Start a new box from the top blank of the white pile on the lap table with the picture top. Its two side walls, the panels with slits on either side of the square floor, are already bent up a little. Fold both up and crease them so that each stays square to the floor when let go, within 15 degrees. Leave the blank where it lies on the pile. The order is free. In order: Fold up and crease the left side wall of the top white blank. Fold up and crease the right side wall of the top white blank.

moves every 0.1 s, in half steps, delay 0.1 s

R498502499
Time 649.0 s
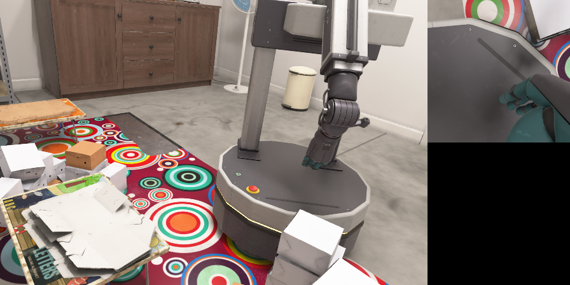C525 R594603474507534594497594466093t515490622i521603619m504605623r487605619l472601598e588541451

R486500492
R462494481496498502500
R435490469494498505500
R415486460492496507500
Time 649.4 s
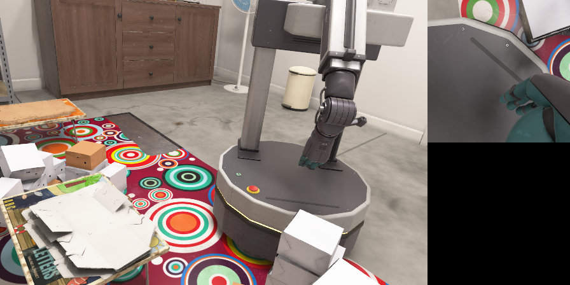C525 R587602470506536593496593464093t515490622i521603619m504605623r487605619l472601598e583539449

R402484454492494507500
R399482455491494508500
R398480456491494508500
R397480458491494508500
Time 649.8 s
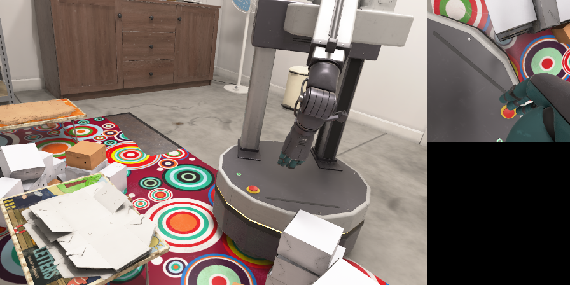C525 R569598462502542591493591458093t515490622i521603619m504605623r487605619l472602598e572536445

R395478460490492510500
R396478462492492511500
R396476465492492511500
R395476467490492510500
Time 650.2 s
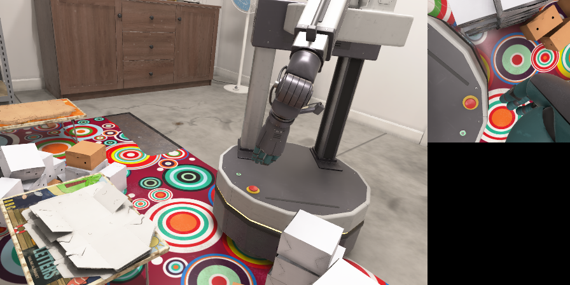C525 R547593453496548588489587452093t515490622i521603619m504605623r487605619l472602598e558531440

R393474470489492512500
R394472471489494512500
R395470474489492512500
R394470478489492512500
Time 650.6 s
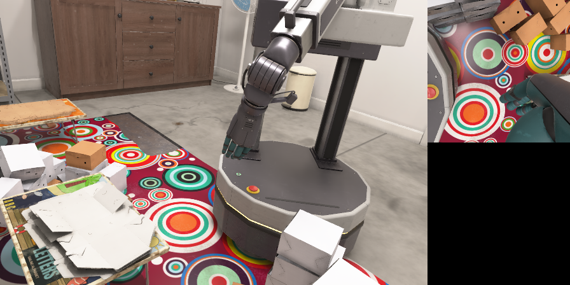C525 R524587447489555583485582444093t515490622i521603619m504605623r487605619l472602598e543525437

R393468480488492513500
R393466483486492512500
R395464487485492514500
R394464491486492515500
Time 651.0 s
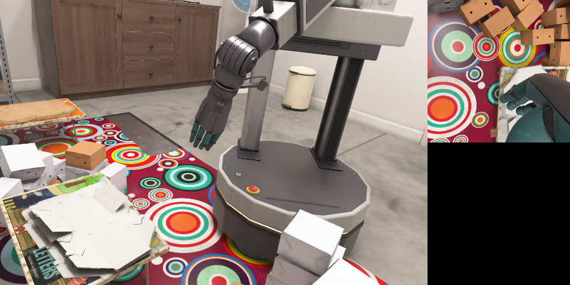C525 R499579442480563575481573434093t515490622i521603619m504605623r487605619l472602598e525516438

R395462494485490516500
R394460498484490515500
R396456505482490517500
R398456509481490518500
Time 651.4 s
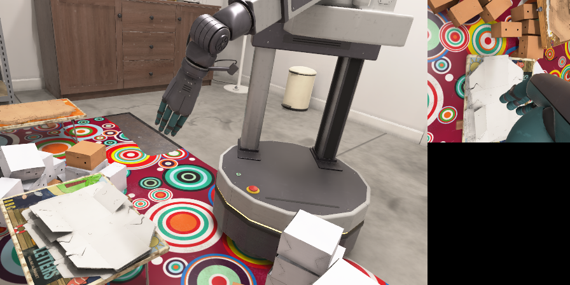C525 R479571441470568567478564426093t515490622i521603619m504605623r487605619l472602598e515511442

R400454513480490520500
R401452519478490519500
R404452526477488520500
R407452531475486524500
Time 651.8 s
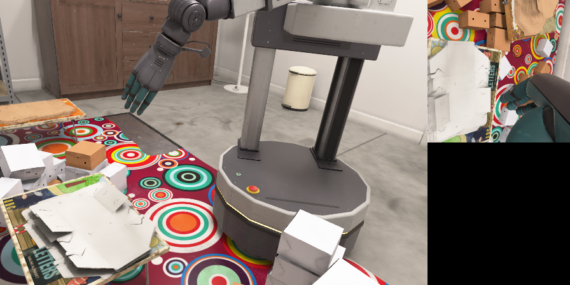C525 R458561444457573554477549416093t515490622i521603619m504605623r487605619l472602598e503503451

R419454532473486527500
R432460534473486527500
R447468531471486526500
R460474527472488524500
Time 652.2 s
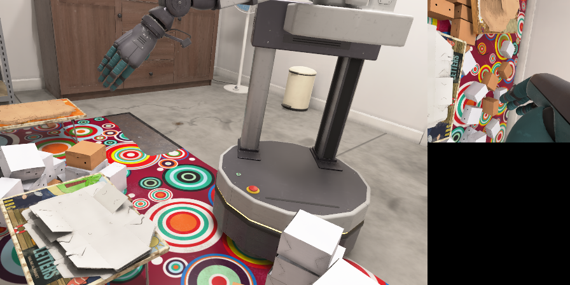C525 R441551450440573534479527406093t515490622i521603619m504605623r487605619l472602598e495499466

R474484521476490522500
R488494513481492518500
R495502506488494513500
hold
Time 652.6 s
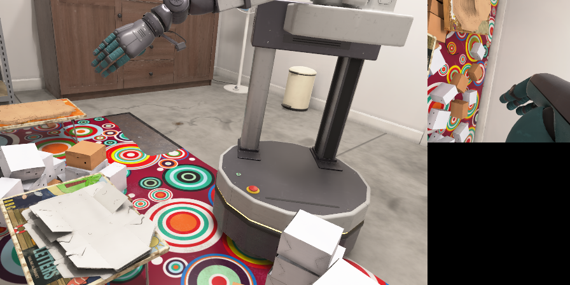C525 R437547454428568517484508402093t515490622i521603619m504605623r487605619l472602598e496502479

R498504499
hold
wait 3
R497506498
hold
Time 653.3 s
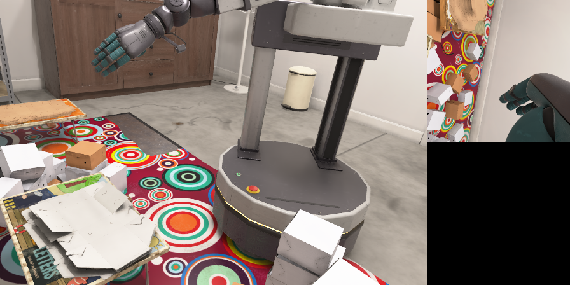C525 R437548454427567516484506401093t515490622i521603619m504605623r487605619l472602598e496503480

hold
R500502497
R500504497
R498510499e509502504
R498516499e508508506
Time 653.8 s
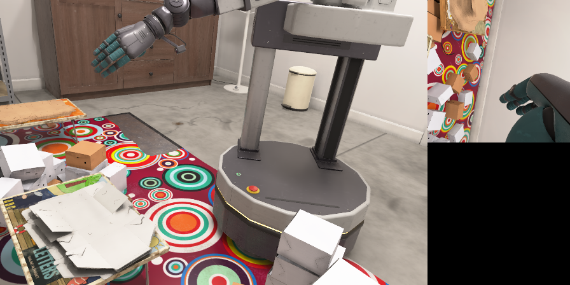C525 R436548454427567516484506401093t515490622i521603619m504605623r487605619l472602598e496503480

R498522499e508514506
R498528499e508520506
R498534499e506526505
R498542499e508532503
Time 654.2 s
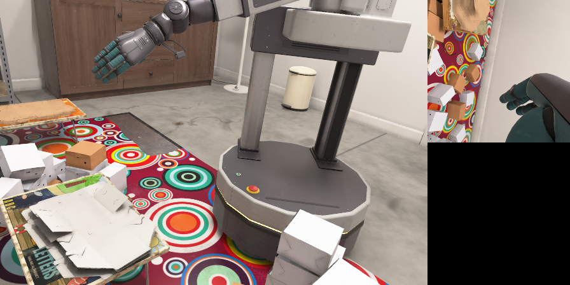C525 R436553454427567516484506401093t515490622i521603619m504605623r487605619l472602598e496507480

R498548499e508538503
R498554499e506544505
R498558499e506548505
R498552499e508544503
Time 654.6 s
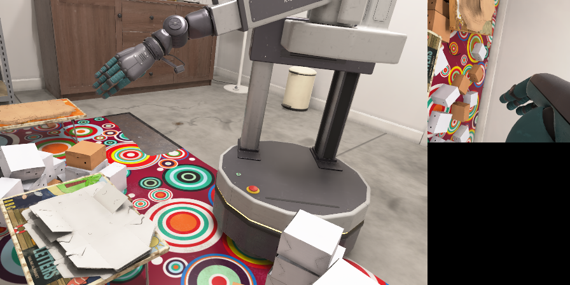C525 R436563454427567516484506401093t515490622i521603619m504605623r487605619l472602598e496517480

R498548499e508540503
R500548497e508540503
R500550497e508542503
R498550499e506540505
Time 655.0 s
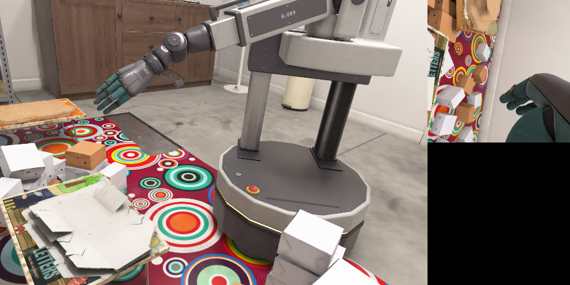C525 R436575453427567516484506401093t515490622i521603619m504605623r487605619l472602598e496530480

R498542499e504532505
R498540499e506532505
R498546499e508538503
R498546499e508538503
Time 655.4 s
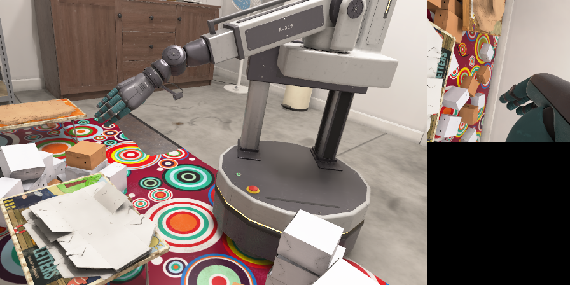C525 R436584453427567516484506401093t515490622i521603619m504605623r487605619l472602598e496539480

R498542499e506534505
R498544499e506536505
R498546499e505536504
R498544499e508536503
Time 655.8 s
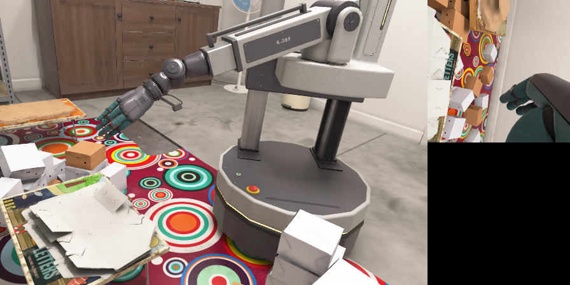C525 R436592453427567516484506401093t515490622i521603619m504605623r487605619l472602598e496546480

R500538500e508530503
R500542500e508534503
R498546499e506538505
R498540499e505532504
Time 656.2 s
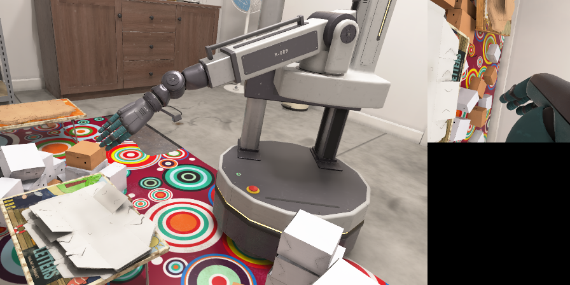C525 R436601454427567516484506401093t515490622i521603619m504605623r487605619l472602598e496554480

R498542499e506534502
R498548499e506540502
R498550499e505542504
R501550498e505540504
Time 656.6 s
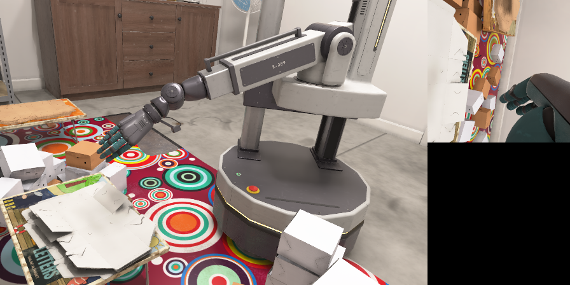C525 R436610453427567516484506401093t515490622i521603619m504605623r487605619l472602598e496563480

R501548498e508540503
R498546499e505538504
R498548499e505540504
R498548499e505540504
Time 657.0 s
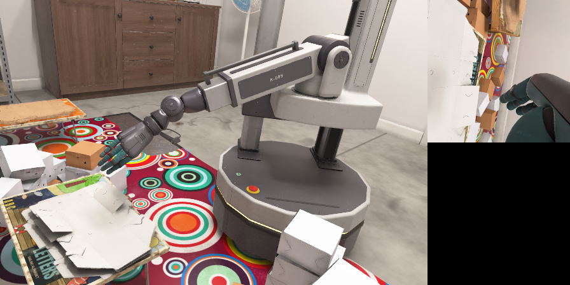C525 R436619453427567516484506401093t515490622i521603619m504605623r487605619l472602598e496573480

R500548500e505540504
R500552500e505542504
R498550499e505542504
R498548499e503540502
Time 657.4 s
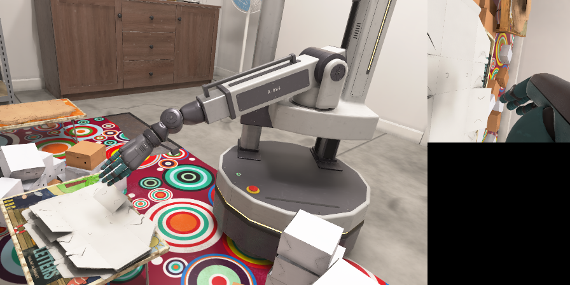C525 R436630454427567516484506401093t515490622i521603619m504605623r487605619l472602598e496583480

R500546500e506538502
R500548500e506540502
R498548499e503540502
R498544499e503536502
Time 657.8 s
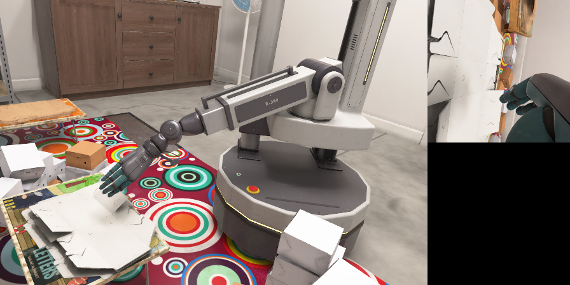C525 R436639454427567516484506401093t515490622i521603619m504605623r487605619l472602598e496593480

R498536499e503530502
R500530500e506522502
R500524500e506516502
R500518500
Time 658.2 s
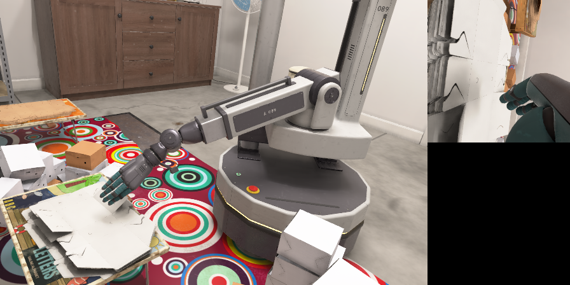C525 R436646454427567516484506401093t515490622i521603619m504605623r487605619l472602598e496600480

R500514497e504506501
hold
R500504500
hold
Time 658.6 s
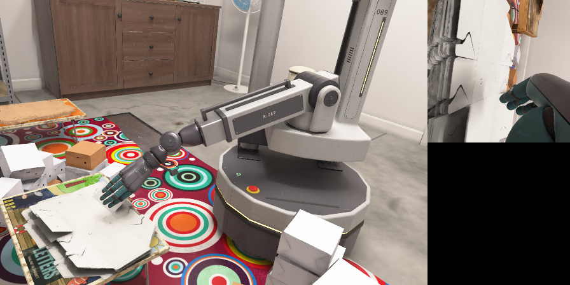C525 R436647453427567516484506401093t515490622i521603619m504605623r487605619l472602598e496603480

hold
R500508497
R498526493
R498544489500502500500
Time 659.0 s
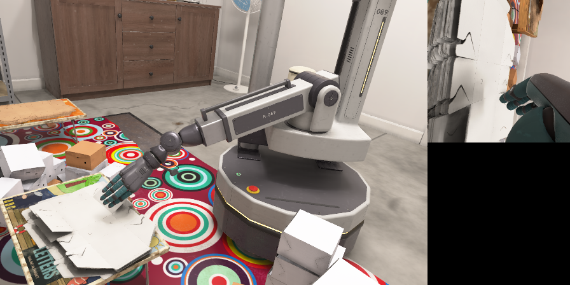C525 R436648453427567516484506401093t515490622i521603619m504605623r487605619l472602598e497603480

R495546486
R494542488
R493532490
R493526490
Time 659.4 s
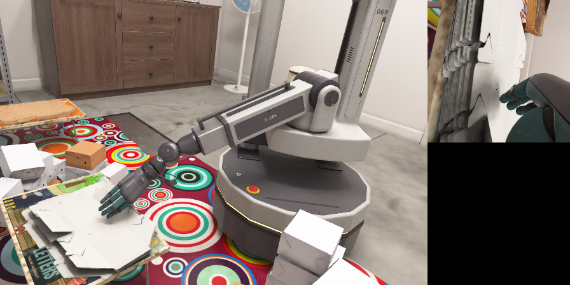C525 R435657451427566516483506402093t515490622i521603619m504605623r487605619l472602598e495610478

hold
R498508499
R499506502501500498500i502500500
Ri503500500
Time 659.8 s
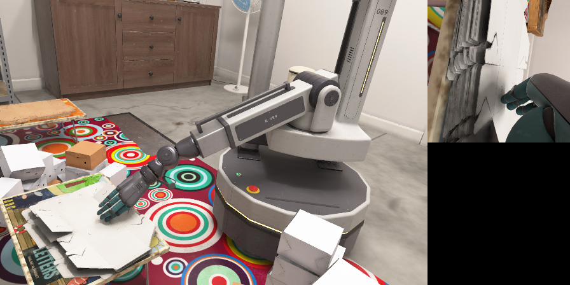C525 R435659450427567516484506402093t515490622i519604619m504605623r487605619l472602598e494612477

hold
R497506500501498498500
R492506501501486498500i504499501
R486506502506474499500
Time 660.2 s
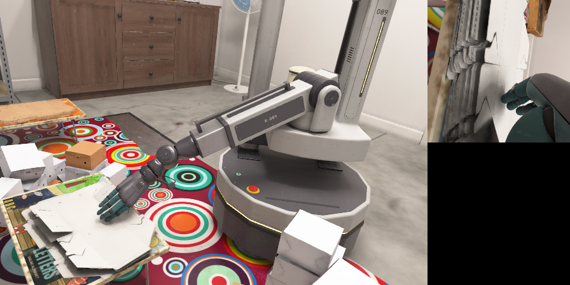C525 R434659450427567514485505401093t515490622i519604619m504605623r487605619l472602598e494612477

R486500499516470499500
R488496496526472499500i505499500
R488494493530472500500
R486496492529470501500i506500500
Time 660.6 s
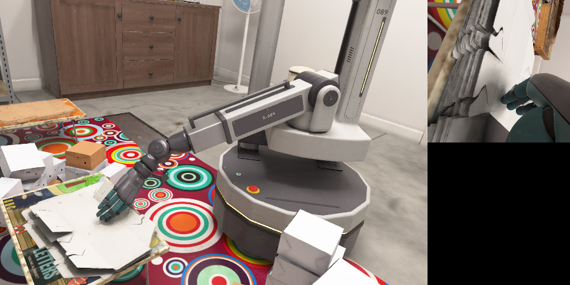C525 R432657449425566507506517402093t515490622i519603619m504605623r487605619l472602598e488610479

R486498492525468504500
R486500495520464503500i506500501
R485502496515462504500i507501500
R484504495510462503500i507502499
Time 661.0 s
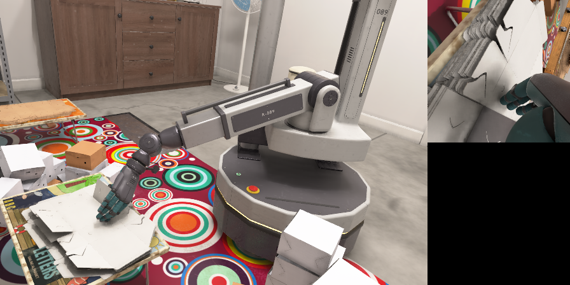C525 R429655448423563498528531409093t515490622i519601620m504605623r487605619l472602598e481606478

R485506496507468500500i507503499
R490508497504476501500
R494510501503486500500i507503498
hold
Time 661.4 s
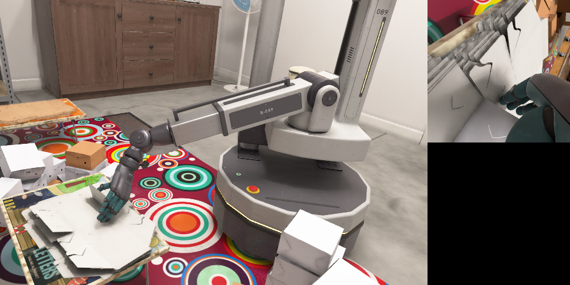C525 R426654446424563483545533417093t515490622i521601620m504605623r487605619l472602598e473605481

R499508502504498501500
R500508500i507501500
Ri506499501
Ri506497501
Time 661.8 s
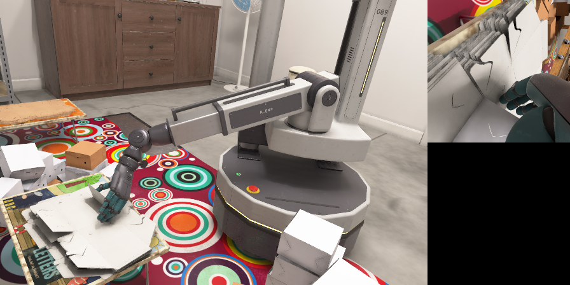C525 R426654446424563482546533418093t515490622i521601619m504605623r487605619l472602598e472605481

Ri506496502
Ri505495502
Ri505493502
Rt499501500
R500506503504510501500i505493502
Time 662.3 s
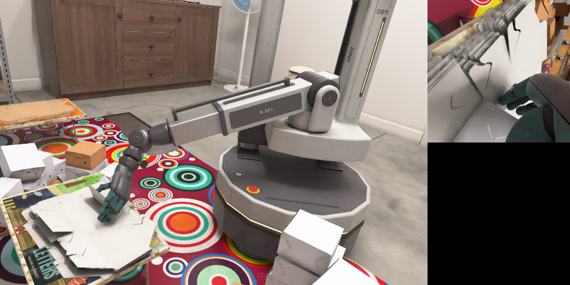C525 R427654446425563482547532418093t515490622i522598620m504605623r487605619l472602598e472605481

R506502505504522501500
R511482506499530504500i504494501
R512458507492530507500i502497500
R509450502486530505500i498506499
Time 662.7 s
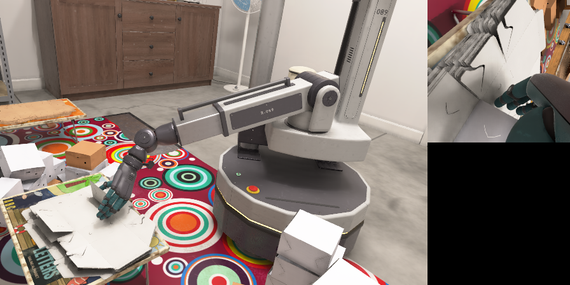C525 R428651447422562494532532411093t515491622i526592622m504605623r487605619l472602598e477604480

R501462496486532499500t500499500i496510498
R493474490488534496500i497509498
R488480483489536494500i498505498
R484482478489536494500
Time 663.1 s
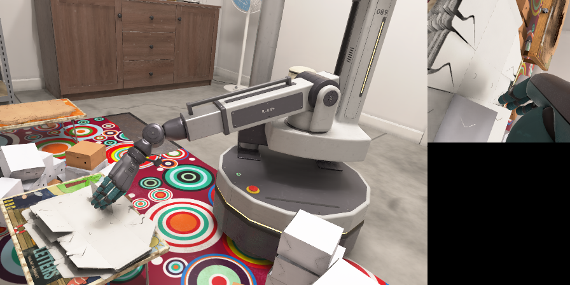C525 R428643447423563507510522403093t514490622i522602620m504605623r487605619l472602598e484598477

R480486473488536493500
R478490469488536493500
R477492468488536496500
R475496466488536496500
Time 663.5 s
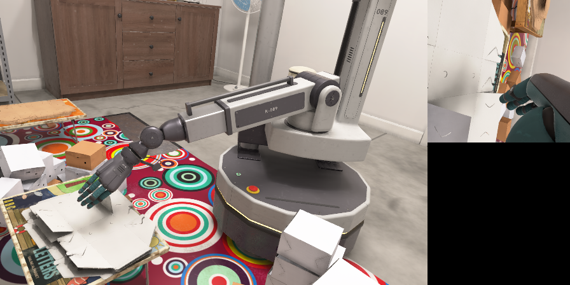C525 R424640441430568521484514402093t514489622i521603619m504605623r487605619l472602598e483595468

R473498463488534493500
R470500463488536493500
R470502460486536495500
R470506460486536495500
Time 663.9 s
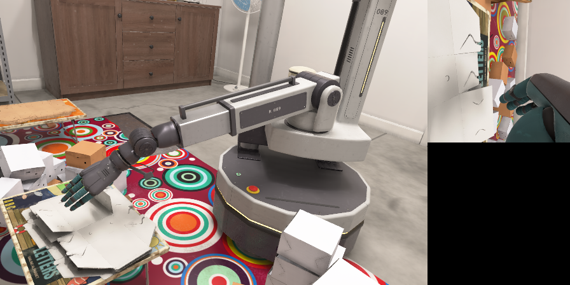C525 R418638434440573532459506409093t514489622i521603619m504605623r487605619l472602598e479594456

R470508463488536493500
R470510463488536493500
R471510466488536493500
R472512467489536494500
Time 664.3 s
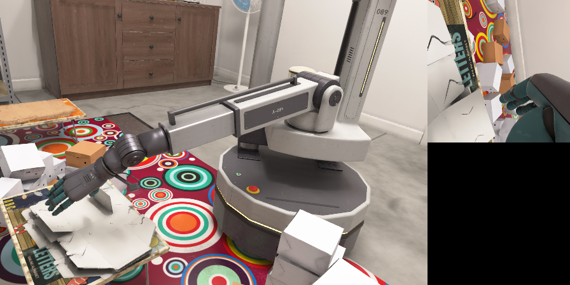C525 R412640427453579539437501423093t514489622i521603619m504605623r487605619l472602598e473594444

R475514469488536496500
R476514472486536495500
R479514474488536493500
R482514481488536493500
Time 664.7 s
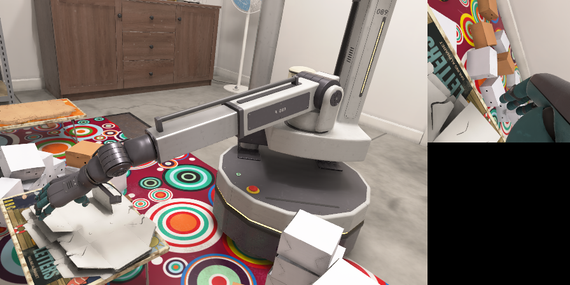C525 R408642420468585542418497443093t514489622i521603619m504605623r487605619l472602598e466595432

R485516486489534494500
R490514490491530496500
R495512494492524497500
R497508498495514496500
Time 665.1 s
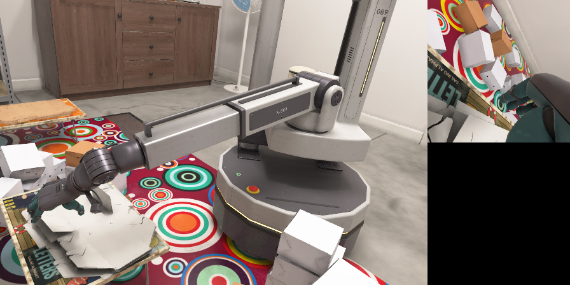C525 R405644418481589541407497464093t514489622i521603619m504605623r487605619l472602598e460596424

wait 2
R500504500500500500500
hold
R500508500
R503522500
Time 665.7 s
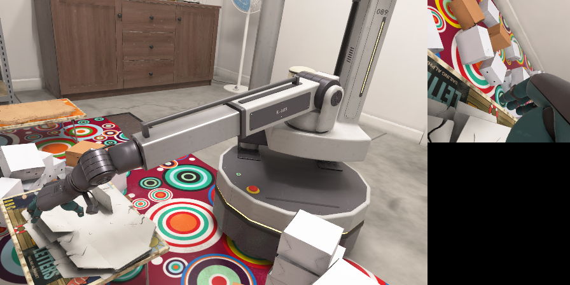C525 R405645418484590540405498468093t514489622i521603619m504605623r487605619l472602598e459596423

R503534500500502500500
R503542500
R500544500
R500542500
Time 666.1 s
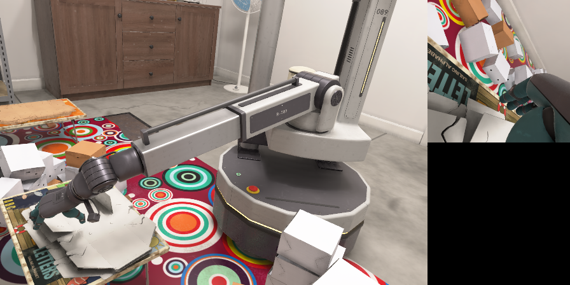C525 R406651418484590541405497469093t514489622i521603619m504605623r487605619l472602598e459601423

R500536500
R500528500
R500520500
R500512500
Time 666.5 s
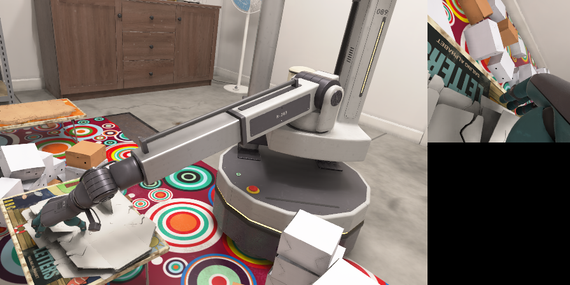C525 R406658418484590541405497469093t514489622i521603619m504605623r487605619l472602598e459607423

hold
Rt501501500
hold
Rt502501500
R500508500
R498510499
Rt503501501
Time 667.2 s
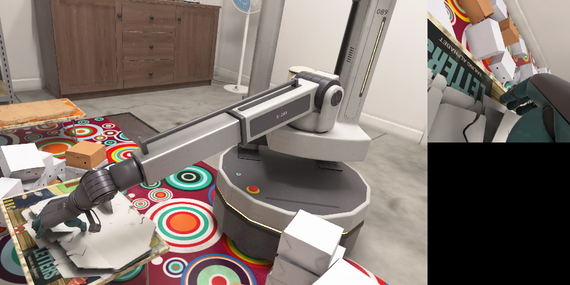C525 R406658418485590541405498469093t513490622i521603619m504605623r487605619l472602598e459608422

hold
hold
Rt505502501
R500508503500502503500
R498508506500510503500
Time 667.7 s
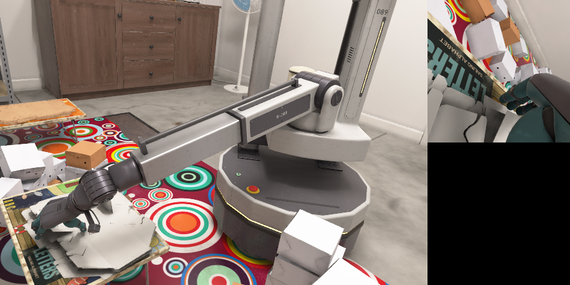C525 R406658418485590541405498469093t513489622i521603619m504605623r487605619l472602598e458608422

R497506510498518506500t506502501
R499500512495520516500
R502494511495520526500
R503492512496524529500t507503500
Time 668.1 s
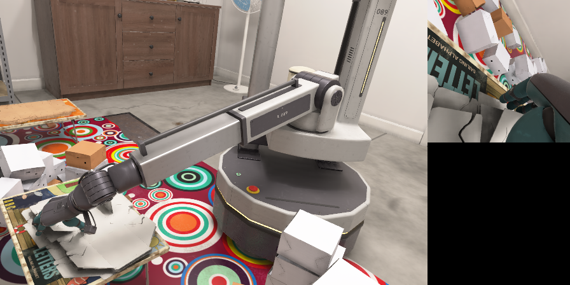C525 R406658419485590541402494479093t513489622i521603619m504605623r488606619l472602598e459609421

R502494514494528528500
R502496514495530524500
R502498514497532520500t507502501
R501500516498534516500
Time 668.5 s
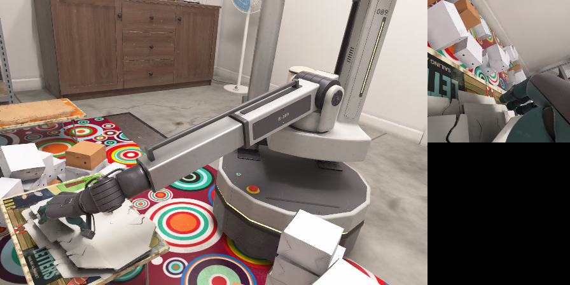C525 R406655422477588541403476498093t514491622i521603619m504605623r488606619l472602598e464611419

R502502517498536513500
R502506517496536509500r499499500
R501508516496536505500r500499500
R500508513496530502500t506500500
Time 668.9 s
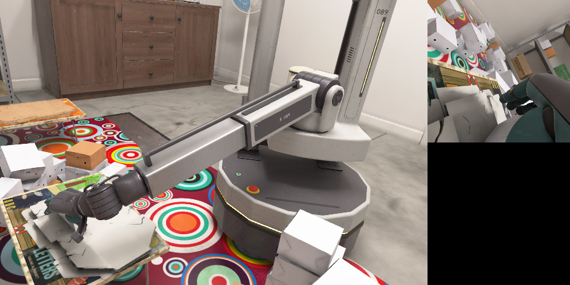C525 R407653426480587544408468523093t515491622i521603619m504605623r488606619l472602598e462613415

R501508508498520503500
R500508503499510502500
Rr500501500
Rt507499500
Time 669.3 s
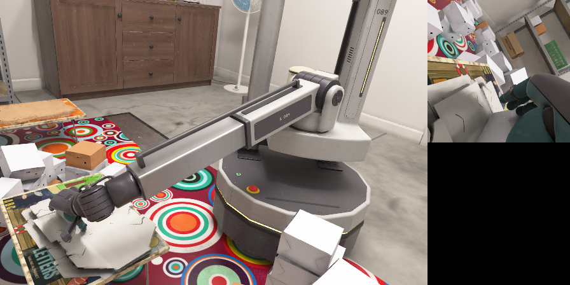C525 R407653428487589544413468537093t514491622i521603619m504605623r488605619l472602598e459612412

hold
R498506499500498503500
R498500493500484503500
R497488488500474500500t507499500
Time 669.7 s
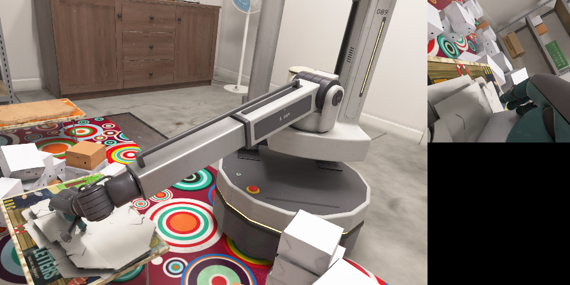C525 R407653427486589544412468536093t515491622i521603619m504605623r488606619l472602598e459612412

R495468486498470496500t505499500
R494448488499470494500t497499500
R499434492506474505500t494500500
R506430495512480517500
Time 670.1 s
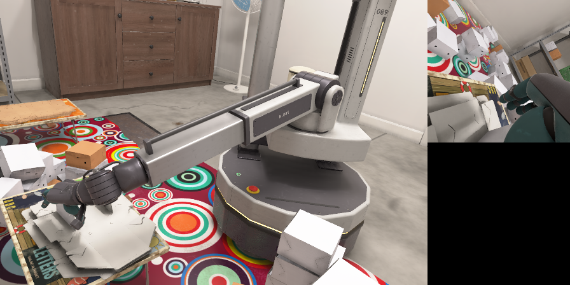C525 R406645425479589541406471515093t519490622i521603619m504605623r488606619l472602598e463605417

R517428498514482521500
R524430501514482521500
R533432502516480522500
R542434507516480522500
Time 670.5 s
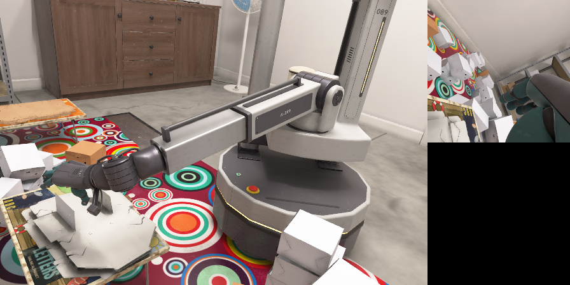C525 R410628425460580545410456499093t515490622i521603619m504605623r488606619l472602598e472597420

R552436511516482522500
R556442512514484521500
R549456511512486517500
R536472509509490512500
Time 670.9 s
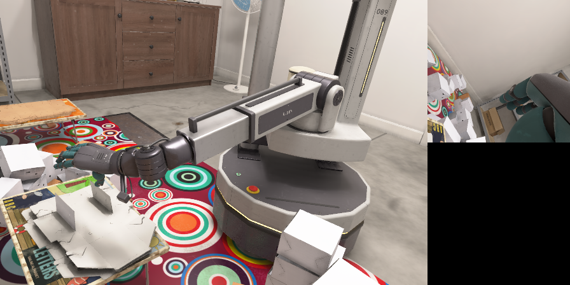C525 R420614427443568546419444482093t515490622i521603619m504605623r488606619l472602598e488591426

R519488504
hold
hold
R500504500500500500500
hold
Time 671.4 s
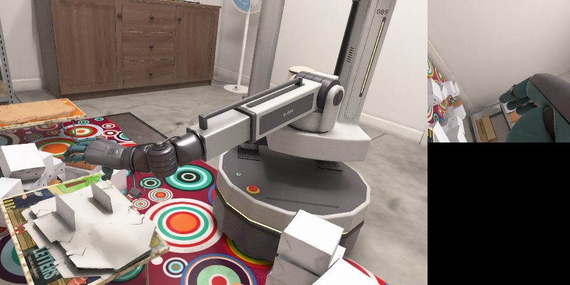C525 R424611428439564546422442478093t515490622i521603619m504605623r488606619l472602598e495590429

hold
hold
hold
hold
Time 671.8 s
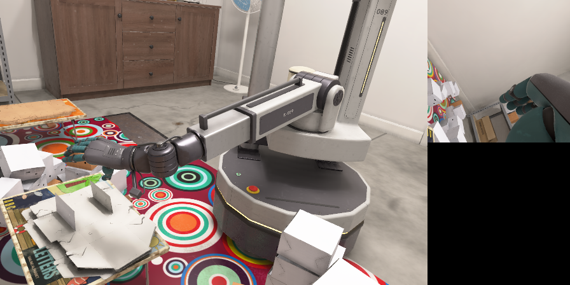C525 R424611428439564546422441478093t515490622i521603619m504605623r488606619l472602598e495590430

hold
hold
hold
hold
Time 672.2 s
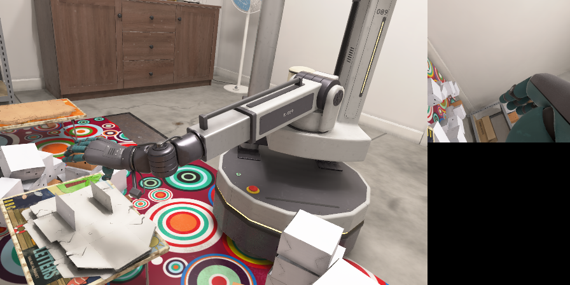C525 R424611428439564546422441478093t515490622i521603619m504605623r488606619l472602598e495590430

done
